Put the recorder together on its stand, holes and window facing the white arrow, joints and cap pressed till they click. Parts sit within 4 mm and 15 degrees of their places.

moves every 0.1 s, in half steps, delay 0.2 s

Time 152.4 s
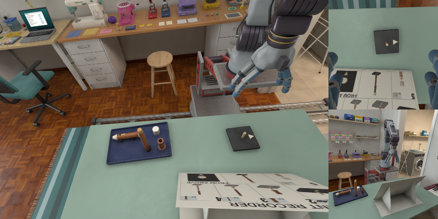C550 R564593345501600500600499501126t518426647i518574647m482574647r482426647e590490426

hold
R492494498500504500500t500504500i500496500m500496500r500504500
R479482496500508500500t500507500i500493500m500493500r500507500
R457484496498516499500t500510500i500490500m500490500r500510500
R432494492497524501500t500510500i500490500m500490500r500510500
R409510489497534501500t500509500i500490500m500490500r500510500
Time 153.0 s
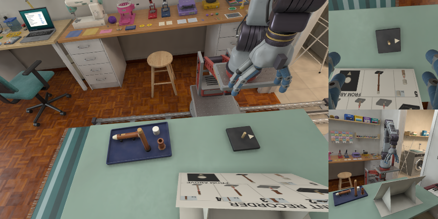C550 R559591344501600500600499494117t518433647i518567647m482567647r482434647e590490425

R392522487496546503500t500507500i500489500m500489500r500511500
R384530485495554504500t500505500i500489500m500489500r500511500
R384536485495558504500t500505500i500489500m500489500r500511500
R386542486494560504500t500506500i500489500m500489500r500511500
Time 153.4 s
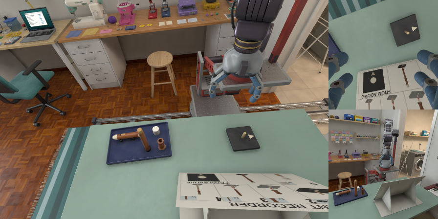C550 R537595341499600497593499462094t518443647i518554647m482554647r482446647e583491415

R386546486495562506500t500507500i500489500m500489500r500511500
R388548485496564507500t500508500i500489500m500489500r500511500
R391554484496564507500t500509500i500489500m500489500r500511500
R393560485496562507500t500509500i500489500m500489500r500511500
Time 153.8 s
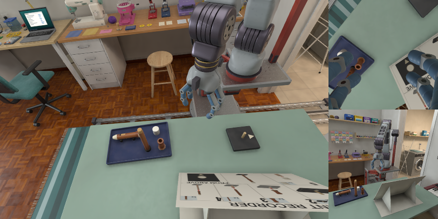C550 R512604337495600495566500425074t518451647i518541647m482541647r482459647e569496403

R396566487496560507500t500509500i500495500m500495500r500505500
R407570488496554507500t500509500i500496500m500496500r500504500
R418572489499546506500t500509500
R437572492499538506500t500505500
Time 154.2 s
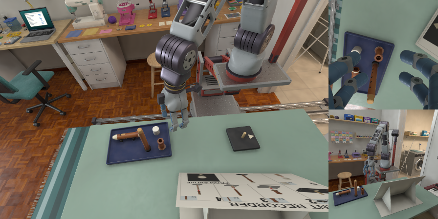C550 R490618334489599497527500404054t518463647i518532647m482532647r482468647e553504391

R454568492500530504500i500497499m500497499r500503499
R471556496500520504500t500505499i500492498m500492498r500508498
R483546498499512502500t500502500i500499500m500499500r500501500
R493528501499506502500
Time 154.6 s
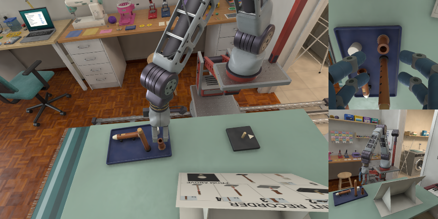C550 R479633333486599500504501400044t518468647i518529646m482529646r482472646e542513383

Rr500496501
Ri500502500m500502500r500498500
hold
hold
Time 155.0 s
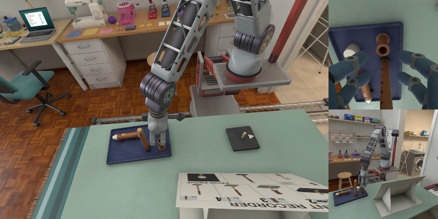C550 R478636333486599500502500400044t518470647i518530647m482530647r482470647e541514382

R492500498
R480498499
R481498502
R490498502
hold
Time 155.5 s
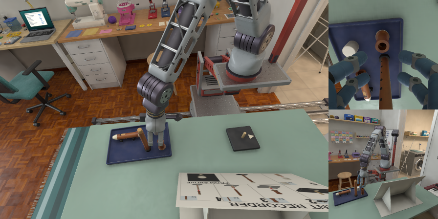C550 R475636333486599500501500400044t518470647i518530647m482530647r482470647e540515382

hold
R500504500
R500518500
R502536501500498500500
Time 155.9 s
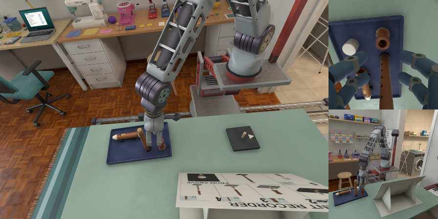C550 R474636333486599500502500400044t518470647i518530647m482530647r482470647e539515382

R502548501
R500550500t500503500i500498500m500498500r500502500
R500542500t500506500i500495500m500495500r500505500
R500532500t500509500i500491500m500491500r500509500
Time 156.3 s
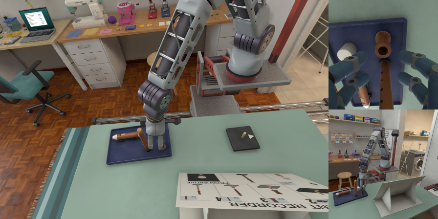C550 R475645333486599500502500400044t518470647i518530647m482530647r482470647e536519379

R500518500t500511500i500489500m500489500r500511500
Rt500506500i500489500m500489500r500511500
Rt500506500i500495500m500495500r500505500
Rt500502499i500499499m500499499r500501499
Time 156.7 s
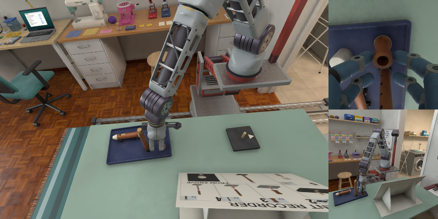C550 R475650333486599500502500400023t518481647i518520647m482519647r482481647e534521378

Rt500512495i500486494m500488495r500512495
Rt500520491i500472487m500475488r500525488
Rt500524488i500466482m500471484r500529484
Rm500479488r500521488
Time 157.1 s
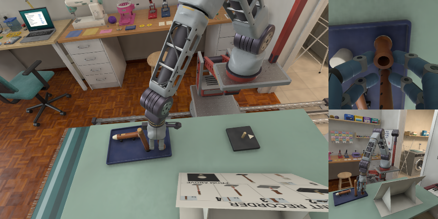C550 R475650333486599500502500400020t518483646i518519646m482512644r482488644e534521378

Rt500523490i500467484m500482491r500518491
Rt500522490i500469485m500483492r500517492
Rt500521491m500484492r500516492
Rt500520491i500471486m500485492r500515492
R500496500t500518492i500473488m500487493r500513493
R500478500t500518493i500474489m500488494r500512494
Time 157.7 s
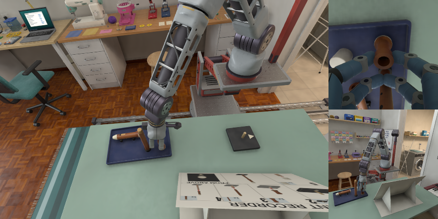C550 R475650333486599500502500400019t518484646i518518646m482505642r482495642e534521378

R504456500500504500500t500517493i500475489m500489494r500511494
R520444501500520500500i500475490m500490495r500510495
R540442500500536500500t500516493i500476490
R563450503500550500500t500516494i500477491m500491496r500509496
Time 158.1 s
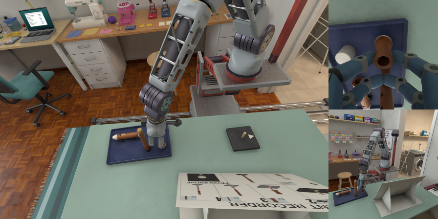C550 R476642333485599501496500400019t518483646i518518646m482506642r482494642e538517380

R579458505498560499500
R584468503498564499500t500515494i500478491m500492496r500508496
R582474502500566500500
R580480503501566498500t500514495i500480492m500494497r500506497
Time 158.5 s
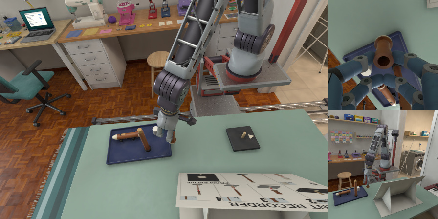C550 R492632334487599506455499411019t518483647i518518646m482506642r482494642e550509383

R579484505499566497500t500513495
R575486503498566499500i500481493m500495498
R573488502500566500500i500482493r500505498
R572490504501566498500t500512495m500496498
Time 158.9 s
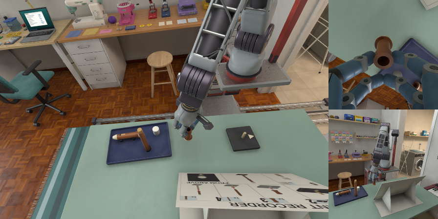C550 R509628335491599511418499443020t518483647i518518646m482506643r482494643e558504385

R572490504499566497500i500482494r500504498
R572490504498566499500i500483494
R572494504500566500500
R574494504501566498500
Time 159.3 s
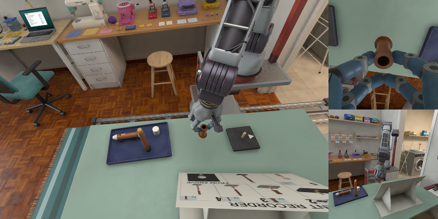C550 R526626336498599514401499489020t518483647i518519647m482506643r482494643e565501388

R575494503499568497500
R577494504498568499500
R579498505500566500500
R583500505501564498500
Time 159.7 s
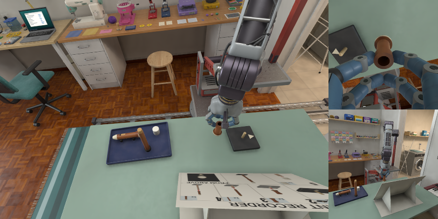C550 R542625338505599513408499539020t518483647i518519647m482506643r482494643e571499391

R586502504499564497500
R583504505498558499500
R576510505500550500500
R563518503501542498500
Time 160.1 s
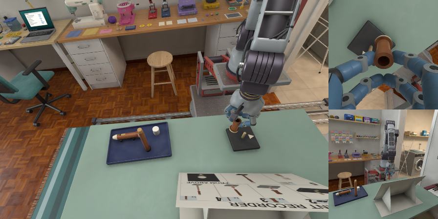C550 R561625339510599510435499576020t518483647i518519647m482506643r482494643e578496395

R550526503499532497500
R529530501498520499500
R511528501500510500500
R503518499
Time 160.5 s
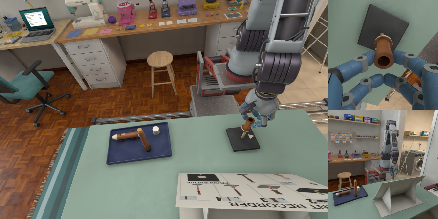C550 R571630339512599507456499590020t518483647i518519647m482506643r482494643e581496394

hold
R500500500
hold
R500502500
R500512500498500499500
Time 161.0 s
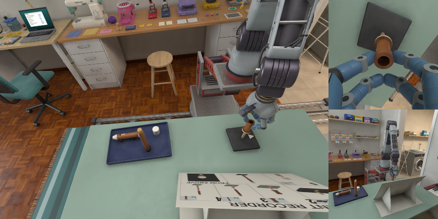C550 R572633340513599507457499590020t518483647i518519647m482506643r482494643e580497392

R500522500
R500530500
R500534500
R500534500
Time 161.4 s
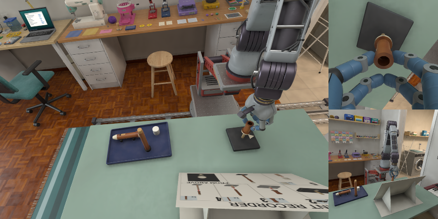C550 R572637339513599506457500590020t518483647i518519647m482506643r482494643e579498389

R500532500i500482493
R500530500
R500528500
R500520500
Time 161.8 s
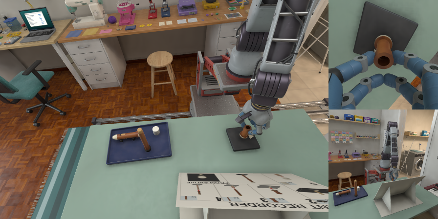C550 R572644339513599506457500590020t518483647i518519647m482506643r482494643e577501382

R500514500
hold
hold
hold
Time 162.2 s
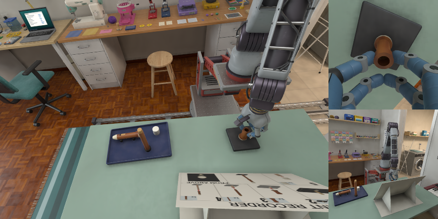C550 R572647339513599506457500590020t518483647i518519646m482506643r482494643e577503380

hold
Rt500506498i500490497m500497499r500503499
Rt500499500i500499500m500499500r500501500
Ri500501500m500501500r500499500
hold
Rt500500499i500501500m500501500r500499500
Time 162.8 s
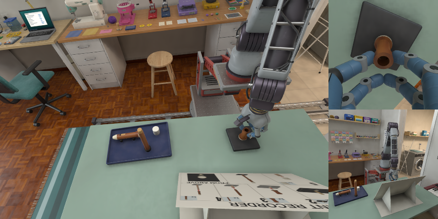C550 R572647339513599506457500590023t518481647i518520647m482507643r482493643e577503380

Rm500501500r500499500
Rt500497500i500502500m500503500r500497500
Rt500494500i500506499m500510501r500490501
Rt500495500m500512502r500488502
Rt500498500i500502500m500511503r500489503
Rm500507502r500493502
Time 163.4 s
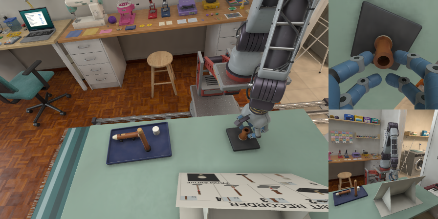C550 R572647339513599506457500590031t518477646i518524646m482513643r482487644e577503380

Ri500498501m500504502r500496502
R500490500t500496500i500502500m500507501r500493501
R500470500i500503500
R494448499500498500500
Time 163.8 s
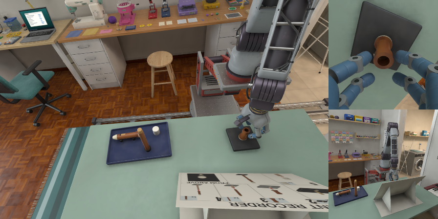C550 R572647339513599506457500590033t518476646i518525647m482523646r482477646e577502380

R480434499500494500500
R456428498499492502500
R429430495499490502500
R406438494499488502500
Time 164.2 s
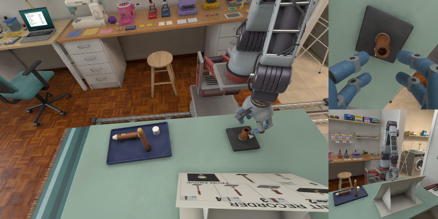C550 R569635339513599506454500589039t518472646i518528647m482527647r482473647e578499388

R394448492498484504500
R389456492497484505500
R386462493499482506500
R384466494499482506500
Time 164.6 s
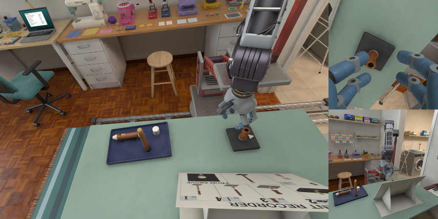C550 R545621337510599505445501583039t518472646i518528647m482527647r482473647e573497396

R382470493497482505500
R382474493497482505500
R382476493497482505500
R382480493497480505500
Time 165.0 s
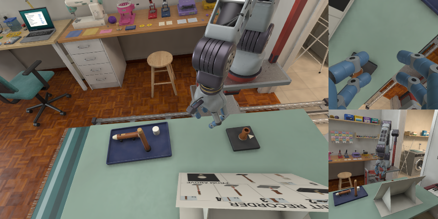C550 R519614335506600504434501575039t518472646i518528647m482527647r482473647e564499394

R380482492495482504500
R382484493495484504500
R381486495498484504500
R387490496498484504500
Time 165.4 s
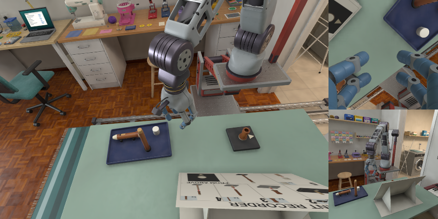C550 R496611334504600502425501566039t518472646i518528647m482527647r482473647e555503391

R398496497496488503500
R413502498496490503500
R428510499498492504500
R449516503
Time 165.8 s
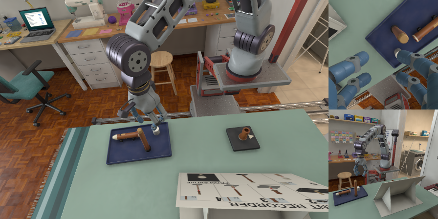C550 R471609332502600500418502557039t518472646i518528647m482527647r482473647e539513387

R472524506499498502500
R488522505
R497512501
hold
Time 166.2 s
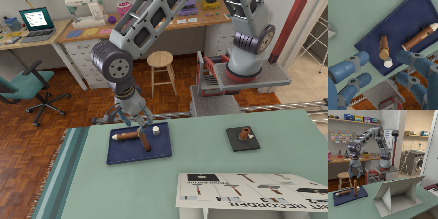C550 R463613333501600499416501555039t518472646i518528647m482527647r482473647e534517386

R502500501
hold
R504506505
R510516512
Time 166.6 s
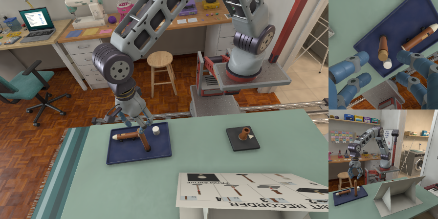C550 R463614333501600499416501555039t518472646i518528647m482527647r482473647e534517386

R511526514
R506534510
R503534504502498501500t500503500i500496500m500496500r500504500
R501530503t500505500i500495500m500495500r500505500
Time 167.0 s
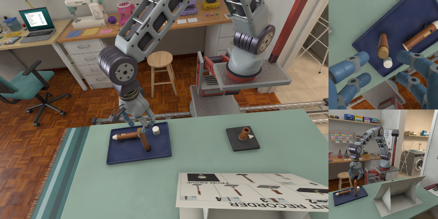C550 R465619335501600499417501555039t518472646i518528647m482527647r482473647e534516386

R500520500500500500500i500495500m500495500r500505500
R500510500t500505500i500495500m500495500r500505500
Rt500505500i500495500m500495500r500505500
Ri500495500m500495500r500505500
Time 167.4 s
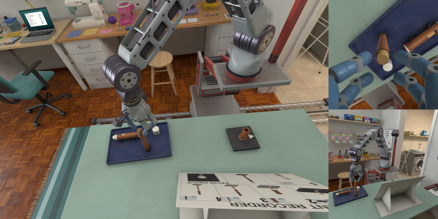C550 R465623336501600500416500555029t518478646i518523647m482522647r482478647e533518385

Rt500505500i500495500m500495500r500505500
Rt500504500i500495500m500495500r500505500
Rt500504500i500495500m500495500r500505500
Rt500504500i500495500m500495500r500505500
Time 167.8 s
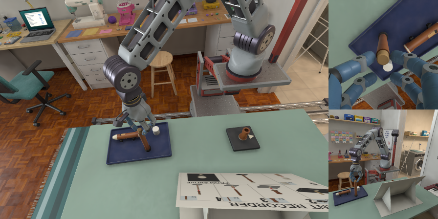C550 R465624336501600500416500555017t518484646i518517647m482517647r482484647e533518385

Rt500499500i500499500m500495500r500505500
Rt500499500m500495500r500505500
Ri500500499m500495500r500505500
Rm500495500r500505500
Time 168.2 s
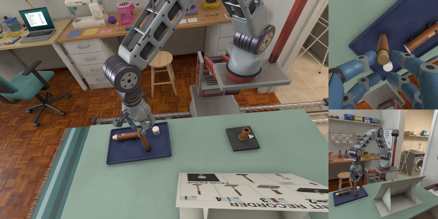C550 R465623336500600500416500555016t518484647i518515647m482511647r482489647e533518385

Rm500494500r500505500
R500488500t500511496i500484494m500486493r500514493
R500468500t500521490i500470485m500473483r500527483
R506450501500502500500t500527485i500462477m500465474r500535474
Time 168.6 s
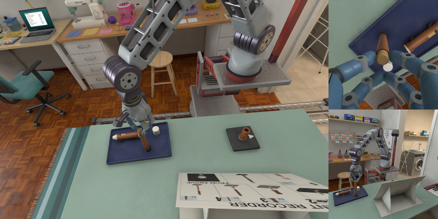C550 R465623336501600500416501555014t518485646i518514646m482506647r482494647e533518386

R518440500500506500500i500464478m500467476r500534476
R545440501500510500500t500526486
R573444502500514500500r500533477
R596452502500518500500
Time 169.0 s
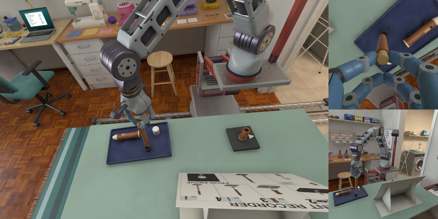C550 R470611336500600500419500558010t518486646i518512646m482505645r482495645e539512389

R610460500500520500500
R618468502501522498500
R620472503501524498500
R618476502499526497500
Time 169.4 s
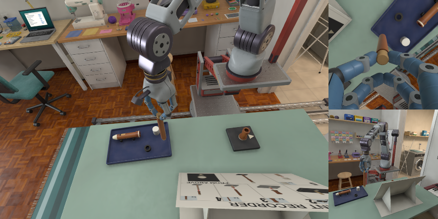C550 R493602337500600500428500569010t518486646i518512646m482505645r482495645e556501396

R621480501499528497500
R621484501501528498500
R621486501500526500500
R621488501500526500500
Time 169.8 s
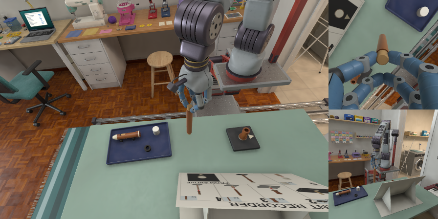C550 R516598337500600500442500581010t518486646i518512646m482505645r482495645e569496402

R623490502499526497500
R621494501499524497500
R618496502499522497500
R610502500501520498500
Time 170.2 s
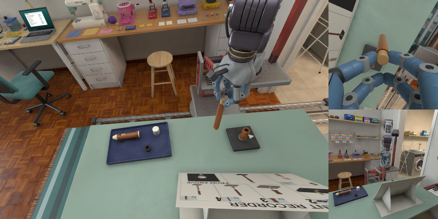C550 R546595339500600499461500592010t518486646i518512646m482505645r482495645e584491415

R598506501501516498500
R579514500499512497500
R558522501499510497500
R538528500
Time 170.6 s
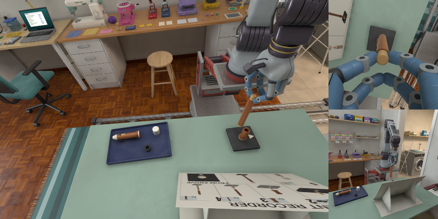C550 R567597339500600500472500596010t518486646i518512646m482505645r482495645e589491421

R518528500501502498500
R505522498
hold
R500502500
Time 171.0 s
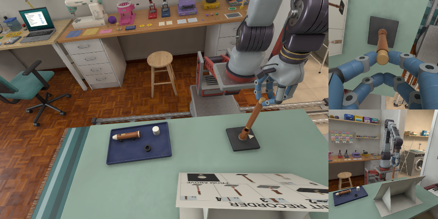C550 R572602340500600500475500597010t518486646i518512646m482505645r482495645e589491419

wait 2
R500502500
R499508497
R499510497502502501500
R499510497
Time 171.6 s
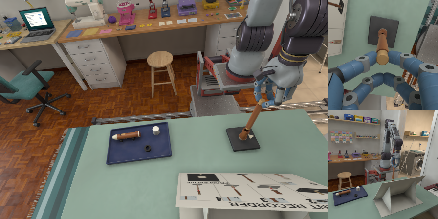C550 R572603339501600500475500597010t518486646i518512646m482505645r482495645e588491418

R500510500
R500512500
R500512500
R500512500
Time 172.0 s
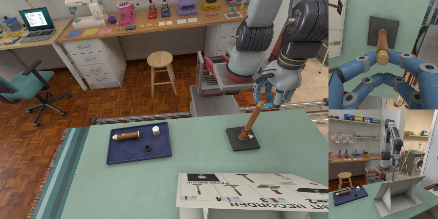C550 R572606339500600501476499597010t518486646i518512646m482505645r482495645e588491416

R500510500
R500512500
R500514500
R500516500
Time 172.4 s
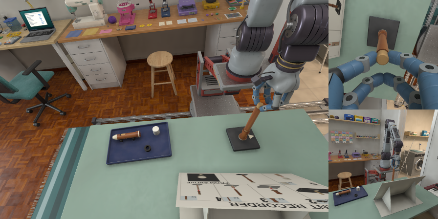C550 R572608339500600501476499597010t518486646i518512646m482505645r482495645e588491415

R500518500
R500520500
R502516501
R502516501
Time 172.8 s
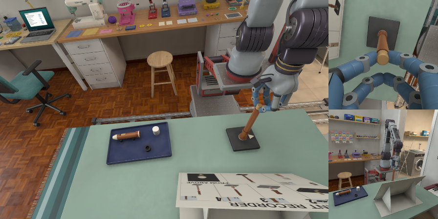C550 R572609339500600501476499597009t518487645i518512645m482505645r482495645e588491413

hold
hold
R500508500t500513494i500481491m500482490r500518490
R500504500t500499500i500499500m500499500r500501500
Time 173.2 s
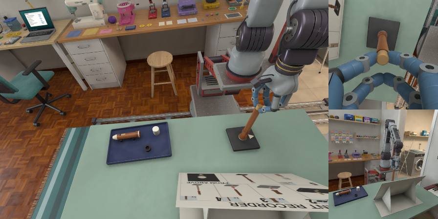C550 R572609339499600501476499597009t518487645i518512645m482505645r482495645e588491413

R501502503i500501500m500501500r500499500
hold
Rt500500499m500500499r500500499
Ri500500499m500500499r500500499
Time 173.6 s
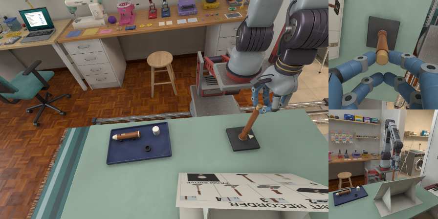C550 R572609339500600501476499597014t518484646i518514646m482507646r482493646e588491414

Rt500496500i500503500m500503500r500497500
Rm500503500r500497500
Rt500496500i500503500
R500496500t500498500m500503500r500497500
R500478500t500495501i500505501m500510501r500490501
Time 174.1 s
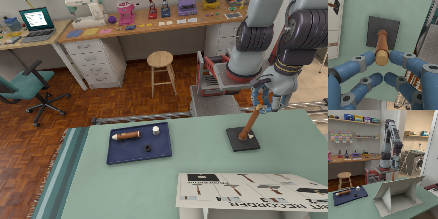C550 R572610339500600501476499597020t518481646i518517645m482509646r482490646e588491414

R496456498t500492501i500509501m500515501r500485501
R483442498t500489501i500512501m500517501r500483501
R465442502t500493500i500509500m500512500
R434454506500502500500t500497500i500504500
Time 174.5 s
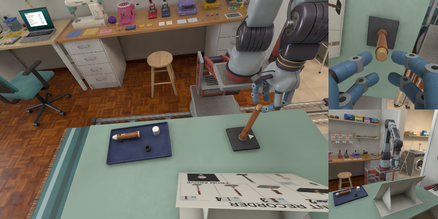C550 R572603339500600501476499597033t518474646i518523646m482520647r482480647e588491418

R404470507500504500500t500501500i500501500
R384488508502504501500
R374500509502504501500
R369510509
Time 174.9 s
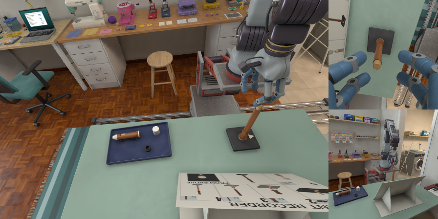C550 R555594340501600500478500597044t518470646i518529646m482529647r482471647e586491418

R369516509499504502500
R371524510499504502500
R371526510501504503500
R372530508501506503500
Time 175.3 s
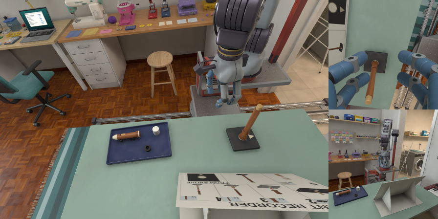C550 R527596342501600500481500598043t518470646i518529646m482529647r482471647e576493408

R372532508
R374534509499504502500
R374536509499506502500
R374540509
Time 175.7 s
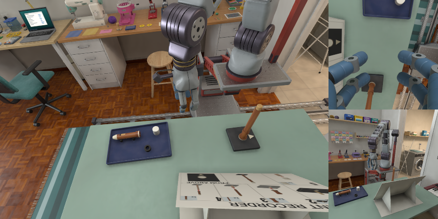C550 R499603343501600500484500599043t518470646i518529646m482529647r482471647e559499400

R375544507501504503500
R376546508501504503500
R379550507499504502500
R381556508499504502500
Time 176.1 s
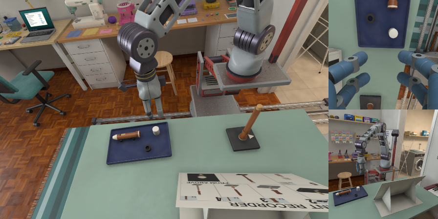C550 R472611345501600500488500599043t518470646i518529646m482529647r482471647e539510393

R384560508499504502500
R395566507499504502500
R410570505499504502500
R433570504
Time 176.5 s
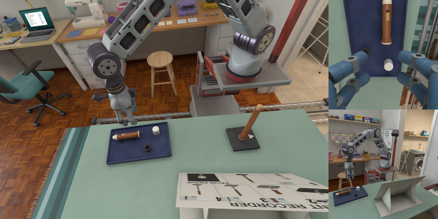C550 R447623347501600500491501600043t518470646i518529646m482529647r482471647e520527389

R455568504501502503500
R479558501
R496546498
R503524499
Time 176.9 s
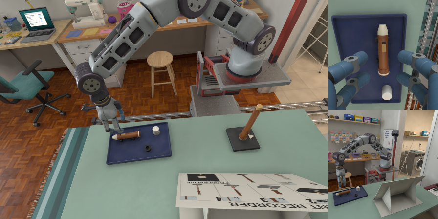C550 R434638348501600500492500600043t518470646i518529646m482529647r482471647e511539387

R501508498
hold
hold
R512520499
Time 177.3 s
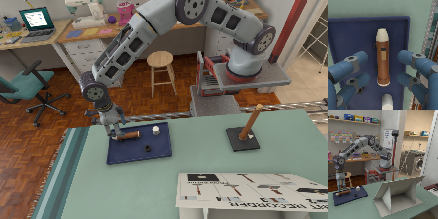C550 R434642348500600500492500600043t518470646i518529646m482529647r482471647e510540387

R521540499
R520556501
R515560501t500501500i500499500m500498500r500503499
R509554500t500505500i500495500m500495500r500506499
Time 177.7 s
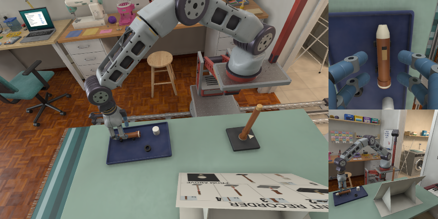C550 R437649348500600500493500600043t518470646i518529646m482529647r482471647e510541386

R503540499t500508500i500492500m500492500r500509500
R500520500t500511500i500489500m500489500r500511500
R500506500t500511500i500489500m500488500r500511500
Rt500503499i500496499m500495499r500505499
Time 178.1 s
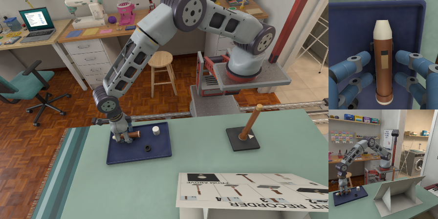C550 R438658348500600500493500600028t518478647i518522646m482522647r482478647e508545385

Rt500509496i500486494m500485494r500516494
Rt500516492i500476488m500476488r500525488
Rt500517493i500475489m500475488r500526488
Rt500517493i500477490
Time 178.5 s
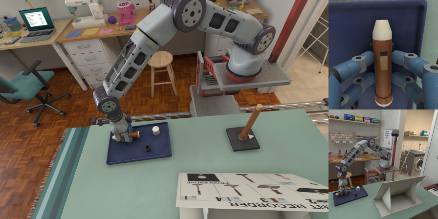C550 R438658348500600500493500600020t518482646i518517645m482517646r482482646e508545385

Rm500477490
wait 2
R500480500
R500456500497500501500
R504428502486504509500
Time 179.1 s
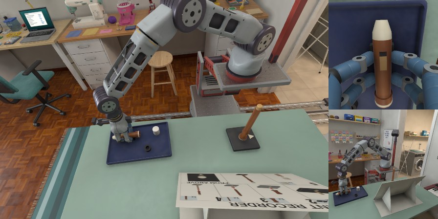C550 R438658348500600500493500600019t518482646i518517645m482517645r482482646e509544385

R512410502475508518500
R531396500466514527500t500518492i500476489m500476489r500527487
R548394498460518534500t500516493i500478491m500477490r500525489
R567396496462520543500t500518492i500476489m500476489r500527487
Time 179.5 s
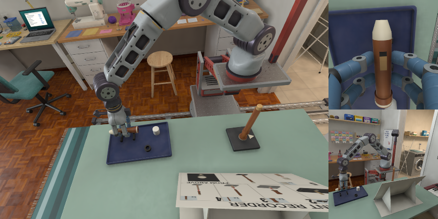C550 R439641347490599487496513599019t518482646i518517645m482517645r482482646e520525393

R581406495466522548500t500516493i500478491m500477490r500525489
R594418492476522551500
R600430493487524552500
R599440490494522551500t500519491i500474488m500474487r500528486
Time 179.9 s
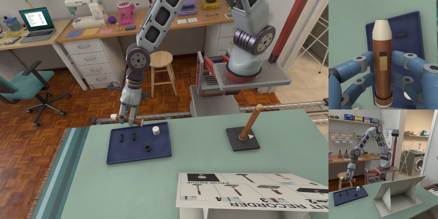C550 R454619346456583466502539592019t518482646i518517645m482517645r482482646e547503402

R594450492502518548500t500522490i500471485m500470485r500532483
R598456490511518548500t500524488i500467483m500467482r500535481
R607456488519518550500
R613458486525518551500r500534481
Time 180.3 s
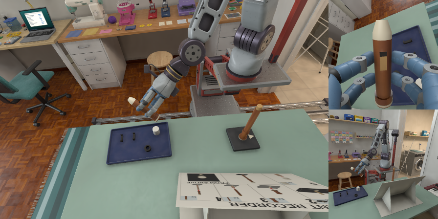C550 R474606345424559473501542591018t518483645i518517645m482517645r482483646e567496403

R616460485532518552500
R618466484535516550500
R618468484537516546500
R616470484534512540500
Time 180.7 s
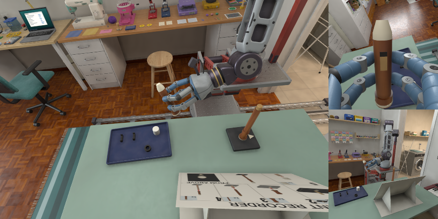C550 R499596344405529493500523597018t518483645i518517645m482517645r482483646e578497391

R617474482528506533500
R618474484518502523500
R619476483
R618478484501500503500
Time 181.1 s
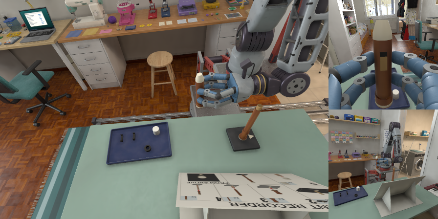C550 R524589342400503503503501600018t518483645i518517645m482517645r482483646e590501380

R616482484
R609488484
R600494484
R582504486
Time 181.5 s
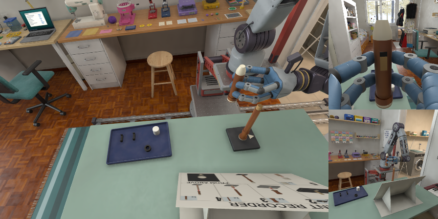C550 R550584340400500503503499600018t518483645i518517645m482517645r482483646e603501383

R565514488
R541524490
R519528494t500520491i500471486m500471486r500530485
R505522496t500516493i500477490m500477490r500524489
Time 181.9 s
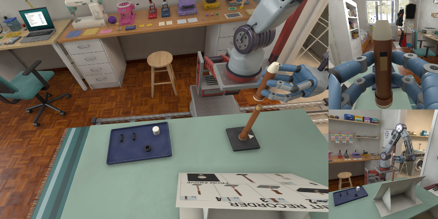C550 R567585339400500503503499600018t518483645i518517645m482517645r482483646e611504380

hold
R500502500
hold
hold
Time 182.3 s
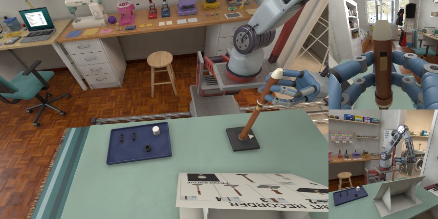C550 R568588338400500503503499600019t518483645i518517645m482517645r482483646e612505377

R500502500500502500500
R499508497500504500500
R499510497
R501510498502502501500
R500510500
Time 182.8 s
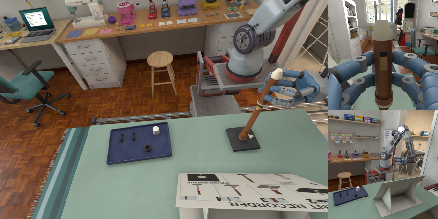C550 R568590338400500505505499600019t518483645i518517645m482517645r482483646e613506376

R498512499500502500500
R500510500
R501512498
R500512500
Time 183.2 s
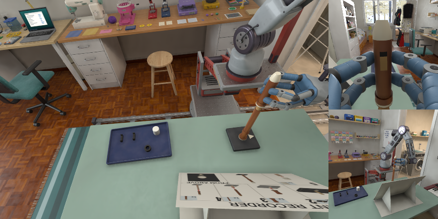C550 R568592338400500506506499600019t518483645i518517645m482517645r482483646e614508373

R500512500
R500510500
R500512500t500517492i500475489m500476489r500526487
R500514500t500520491i500472487m500472487r500529485
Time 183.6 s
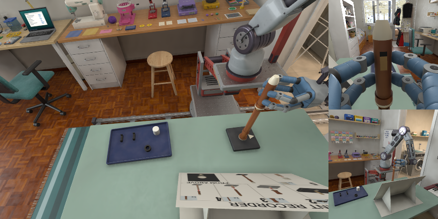C550 R568594338400499506506499600019t518483645i518517645m482517645r482483646e614509371

R500514500t500522489i500469484m500469484r500533482
R500516500501500498500t500524488i500467483m500467483r500534481
R500516500
R500512500
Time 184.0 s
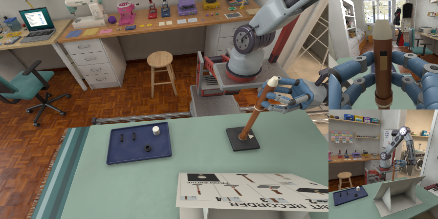C550 R568596338400499506506499600018t519483645i518517645m482517645r482483646e615511370

R500512500t500523489i500467482m500467482
hold
hold
R500506500t499521490i500469484m500469484r500532483
R500502500t499515493i500477490m500477489r500524489
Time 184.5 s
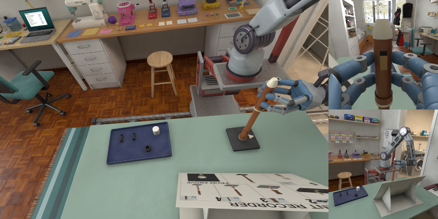C550 R568597338400499506506499600018t519483645i518517645m482517645r482483646e615511369

Rt500505498i500492497m500492497r500509497
Rt501500500i500500501m500500501r500501500
Rt501500500i500501500m500501500r500499500
R500502500t500499500
Ri500500499m500500499
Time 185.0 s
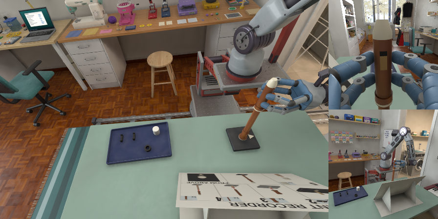C550 R568597338400500506506499600021t519482646i518518645m482518646r482482646e615511370

R503498499r500500499
R516484499t500496500i500504500m500504500r500496500
R532468499t500491500i500510500m500510500r500490500
R549448496t500489501i500512501m500513501r500487501
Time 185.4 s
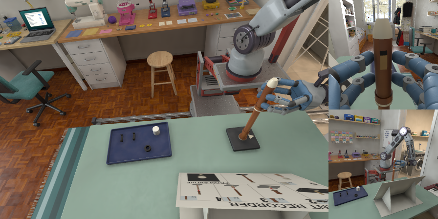C550 R568596338400500506506499600024t519480646i518520645m482519646r482480646e615510371

R558434492m500510501r500491501
R551424488t499495501m500505501
R535422484
R504428484
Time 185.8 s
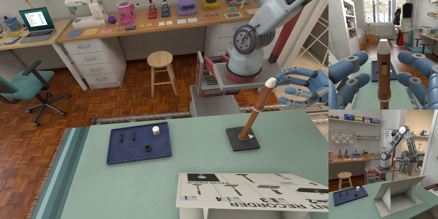C550 R579584337400500506506499600045t519470647i518531646m482531646r482469647e616505381

R473438482
R435450482499500502500
R404464485
R386480491494496499500
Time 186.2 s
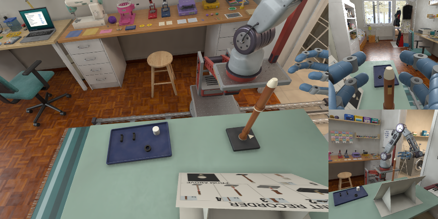C550 R578569333400501506506499600048t518468647i518532646m482532647r482468647e609500388

R378494496489492495500
R375504503483484489500
R374512509477474484500
R375516515473470479500
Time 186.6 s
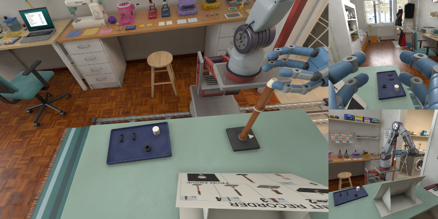C550 R553566331400504503503504600048t518468647i518532646m482532647r482468647e598496395

R376524517474470476500
R377530520476472472500
R380536524478474468500
R387542527482478466500
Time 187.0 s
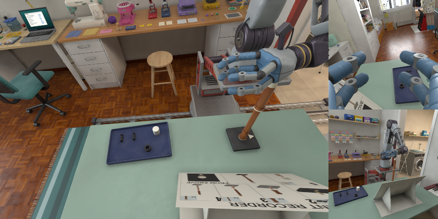C550 R525570333404518481485524596048t518468647i518532646m482532647r482468647e589491413

R391548529485480463500
R394556531492482460500
R398564533497486453500
R403574535503488450500
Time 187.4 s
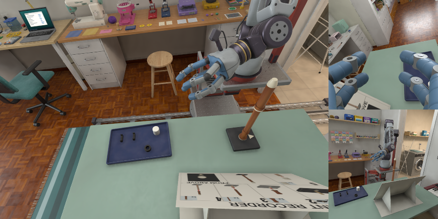C550 R501580337415537463479541589048t518468647i518532646m482532647r482468647e586491420

R409582536510488449500
R420592537519486447500
R432600535524486445500
R448610532530488446500
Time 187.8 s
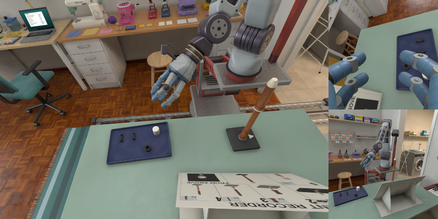C550 R481597344438567459486542589048t518468647i518532646m482532647r482468647e572493413

R463616528536488447500
R478612520538486452500
R492606516537486458500
R503592508533488467500
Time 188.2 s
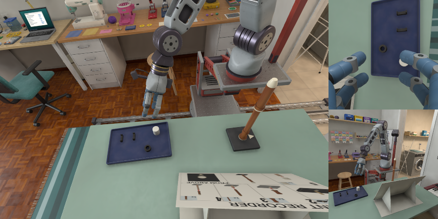C550 R472621350474593474490524596048t518468647i518532646m482532647r482468647e547503402

R507576504528490476500
R509560500520494483500
R509546500514496489500
R507524499
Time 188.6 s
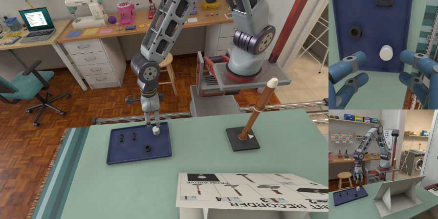C550 R473640353497600495485504599048t518468647i518532646m482532647r482468647e533515392

R503508499
R500500500500500500500
hold
R501500498
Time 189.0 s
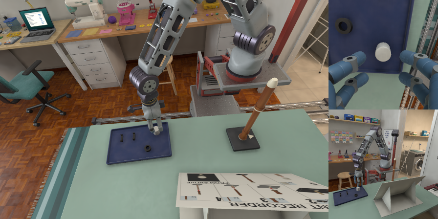C550 R474645353501600500484500599048t518468647i518532646m482532647r482468647e531517390

R507512499
R515528501
R514542503
R510546503t500502500i500499501m500498500r500502500
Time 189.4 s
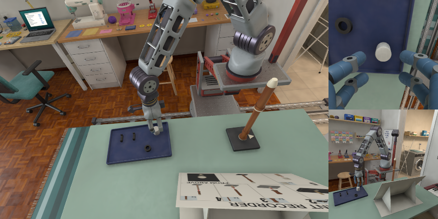C550 R475647353501600500484500599048t518468647i518532646m482532647r482468647e531518389

R504542500t500506500i500496501m500495500r500506500
R503530499t500509500i500492500m500491500r500509500
R502518501t500511500i500489500m500489500r500511500
Rt500511500i500488500m500488500r500511500
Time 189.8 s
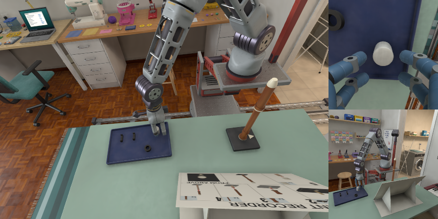C550 R477656353501600500484500599043t518472647i518530647m482529647r482471647e528521386

Rt500506500i500493500m500494500r500506500
Rt500500499i500500499m500494499r500505499
Rt500511496i500485494m500488495r500512495
Rt500520491i500472487m500476488r500524488
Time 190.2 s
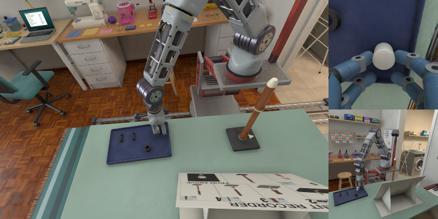C550 R477657353501600500484500599027t518480648i518523648m482518647r482482647e527522386

Rt500528486i500461480m500468481r500532481
Rm500476486r500524486
Rt500527487i500461480m500479488
Rm500479488
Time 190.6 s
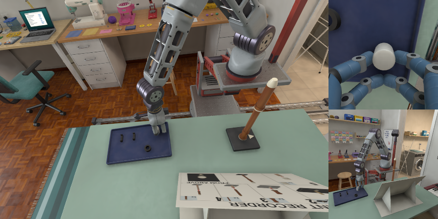C550 R477657353501600500484500599024t518482646i518522646m482505641r482495641e527522386

Rr500522487
hold
R500498500
R500480500t500526488i500462481m500479488r500521488
R500456500
R504430500
R513410497500498500500t500525488m500480488r500520488
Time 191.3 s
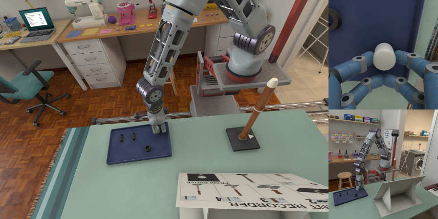C550 R477655353501600500484500599024t518482646i518522646m482505641r482495641e528521387

R527394496500496500500t500525489i500463482m500481489
R541386494501496498500
R556388491501496498500t500524489i500464483r500519489
R567394487501496498500
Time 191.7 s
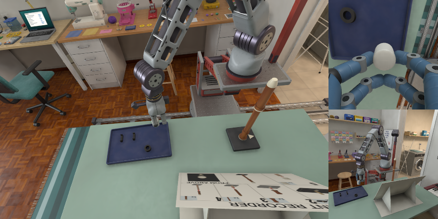C550 R481634353500600500482500598024t518482646i518522646m482505641r482495642e543508394

R576400488501496498500i500465484m500482490r500518490
R583404487500496500500t500523489
R591410484500496500500m500483490r500517490
R594416483501494498500t500523490i500466484m500483491
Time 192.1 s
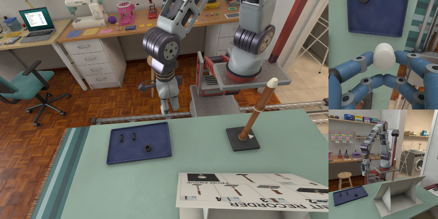C550 R496611351500600500479500598024t518482646i518522646m482505641r482495642e561498403

R597420482499494497500
R600422484499496497500
R603426483501496498500
R605430480501494498500
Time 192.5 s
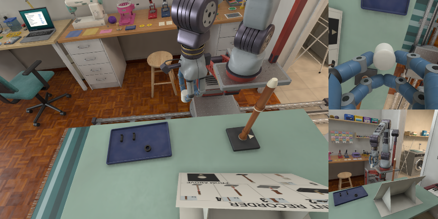C550 R517592348500600500475500597024t518482646i518522646m482505642r482495642e578492413

R607432481t501522490i500467485m500484491r500516491
R608434482499496497500
R609440480499496497500
R605446480501496498500
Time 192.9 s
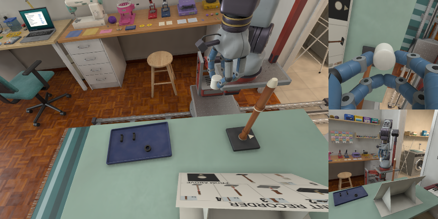C550 R540577344500600500472500596024t518482646i518522646m482505642r482495642e589491424

R597456482
R584468485499498497500
R568484486499498497500
R553500489
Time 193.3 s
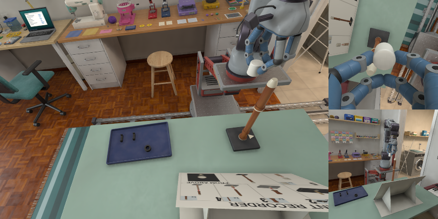C550 R562566341500600500470500595024t519482646i518522646m482505642r482495642e591491430

R533516492501498498500
R515524497
R504518497
hold
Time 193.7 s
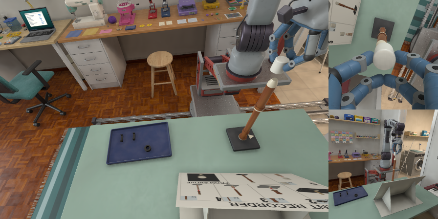C550 R572567339500600500468500595024t519482646i518522646m482505642r482495642e591491430

hold
hold
R501512498
R502522496499500497500
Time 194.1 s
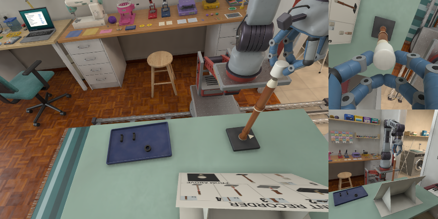C550 R572568339501600500468500595024t519482646i518522646m482505642r482495642e591491430

R502528496
R500528500t499522490i501466485
R500530500
R500528500
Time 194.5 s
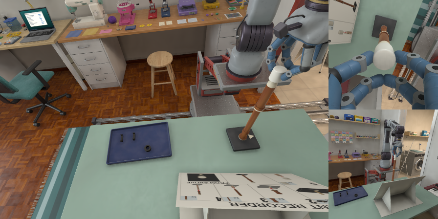C550 R572574339502600500468501595024t519482646i518522646m482505642r482495642e591490429

R500528500i501467485
R500524500
R500520500
R500514500
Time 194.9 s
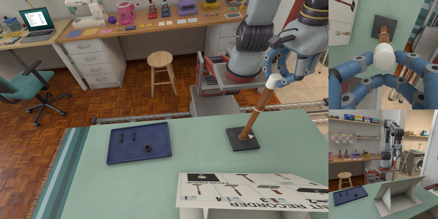C550 R572580339502600500468501595024t518482646i518522646m482505642r482495642e590490427

R500514500
Ri501466485m500483491r500517491
Rt500523490i501466485
Ri501466484m500483490r500518490
Rt500518493i501473490m500487493r500514493
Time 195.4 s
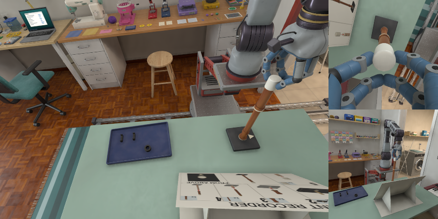C550 R572581339501600500468501595024t518482646i518522646m482505642r482495642e590490427

R502506501t500506498i500490498m500495498r500505498
R502502501t500499500i500500501m500500501r500499500
Rm500501500
Ri500501500
Rt500500499m500501499r500500499
Rt500497500i500502499m500502500r500498500
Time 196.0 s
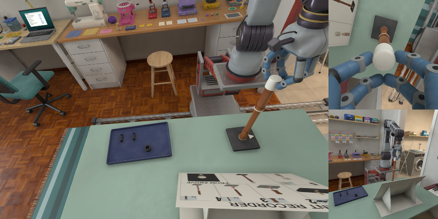C550 R573581339502600500468501595028t518480646i518523647m482507643r482493643e590491427

Rt500494500i500505499m500510502r500490502
Rt500493500i500506499m500514503r500486503
Rt500497500i500503500m500514503r500486503
R500496500m500510502r500490502
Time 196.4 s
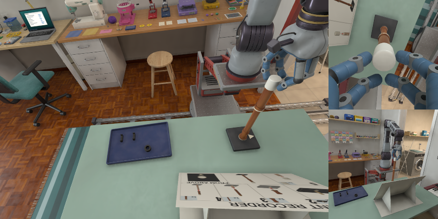C550 R573581339502600500468501595037t518474646i518528646m482515644r482486644e590490427

R500482500t500498501i500503501m500509502r500491502
R499466502t500494500i500506500m500510501r500490501
R501460507t500490500i500509500m500512501r500488501
R504464518t500489500i500511500m500512500r500487500
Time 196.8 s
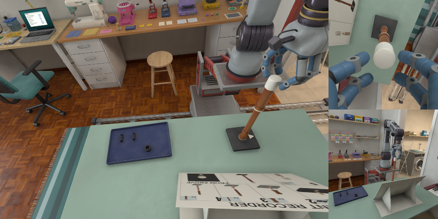C550 R572577339502600500468501595044t518471647i518531647m482527646r482473646e591490428

R508470538t500489500i500512500m500512500r500487500
R513474554i500508500m500509500
R514478557i500504500
R512482551i500499500
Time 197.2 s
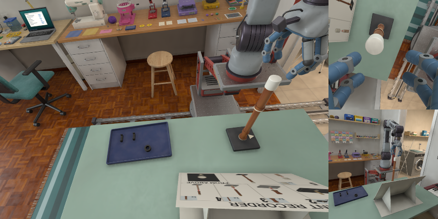C550 R574570346502600500468501595069t518459647i518543647m482541647r482459646e593491437

R507488539i500499500
R506492528
R504498513
hold
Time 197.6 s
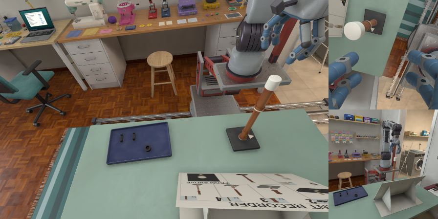C550 R576567355502600500468501595070t518457646i518543647m482543647r482457646e595492446

hold
hold
hold
hold
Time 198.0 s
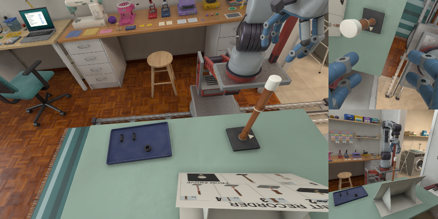C550 R576567356502600500468501595070t518457646i518543647m482543647r482457646e595493447

hold
hold
hold
hold
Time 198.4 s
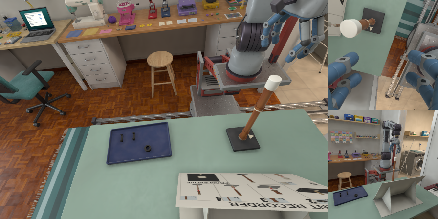C550 R576567356502600500468501595070t518457646i518543647m482543647r482457646e595493447

hold
hold
hold
hold
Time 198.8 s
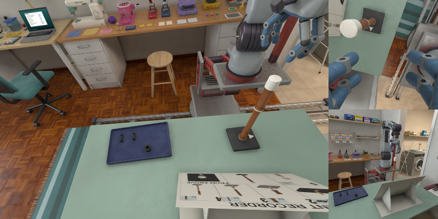C550 R576567356502600500468501595070t518457646i518543647m482543647r482457646e595493447

done
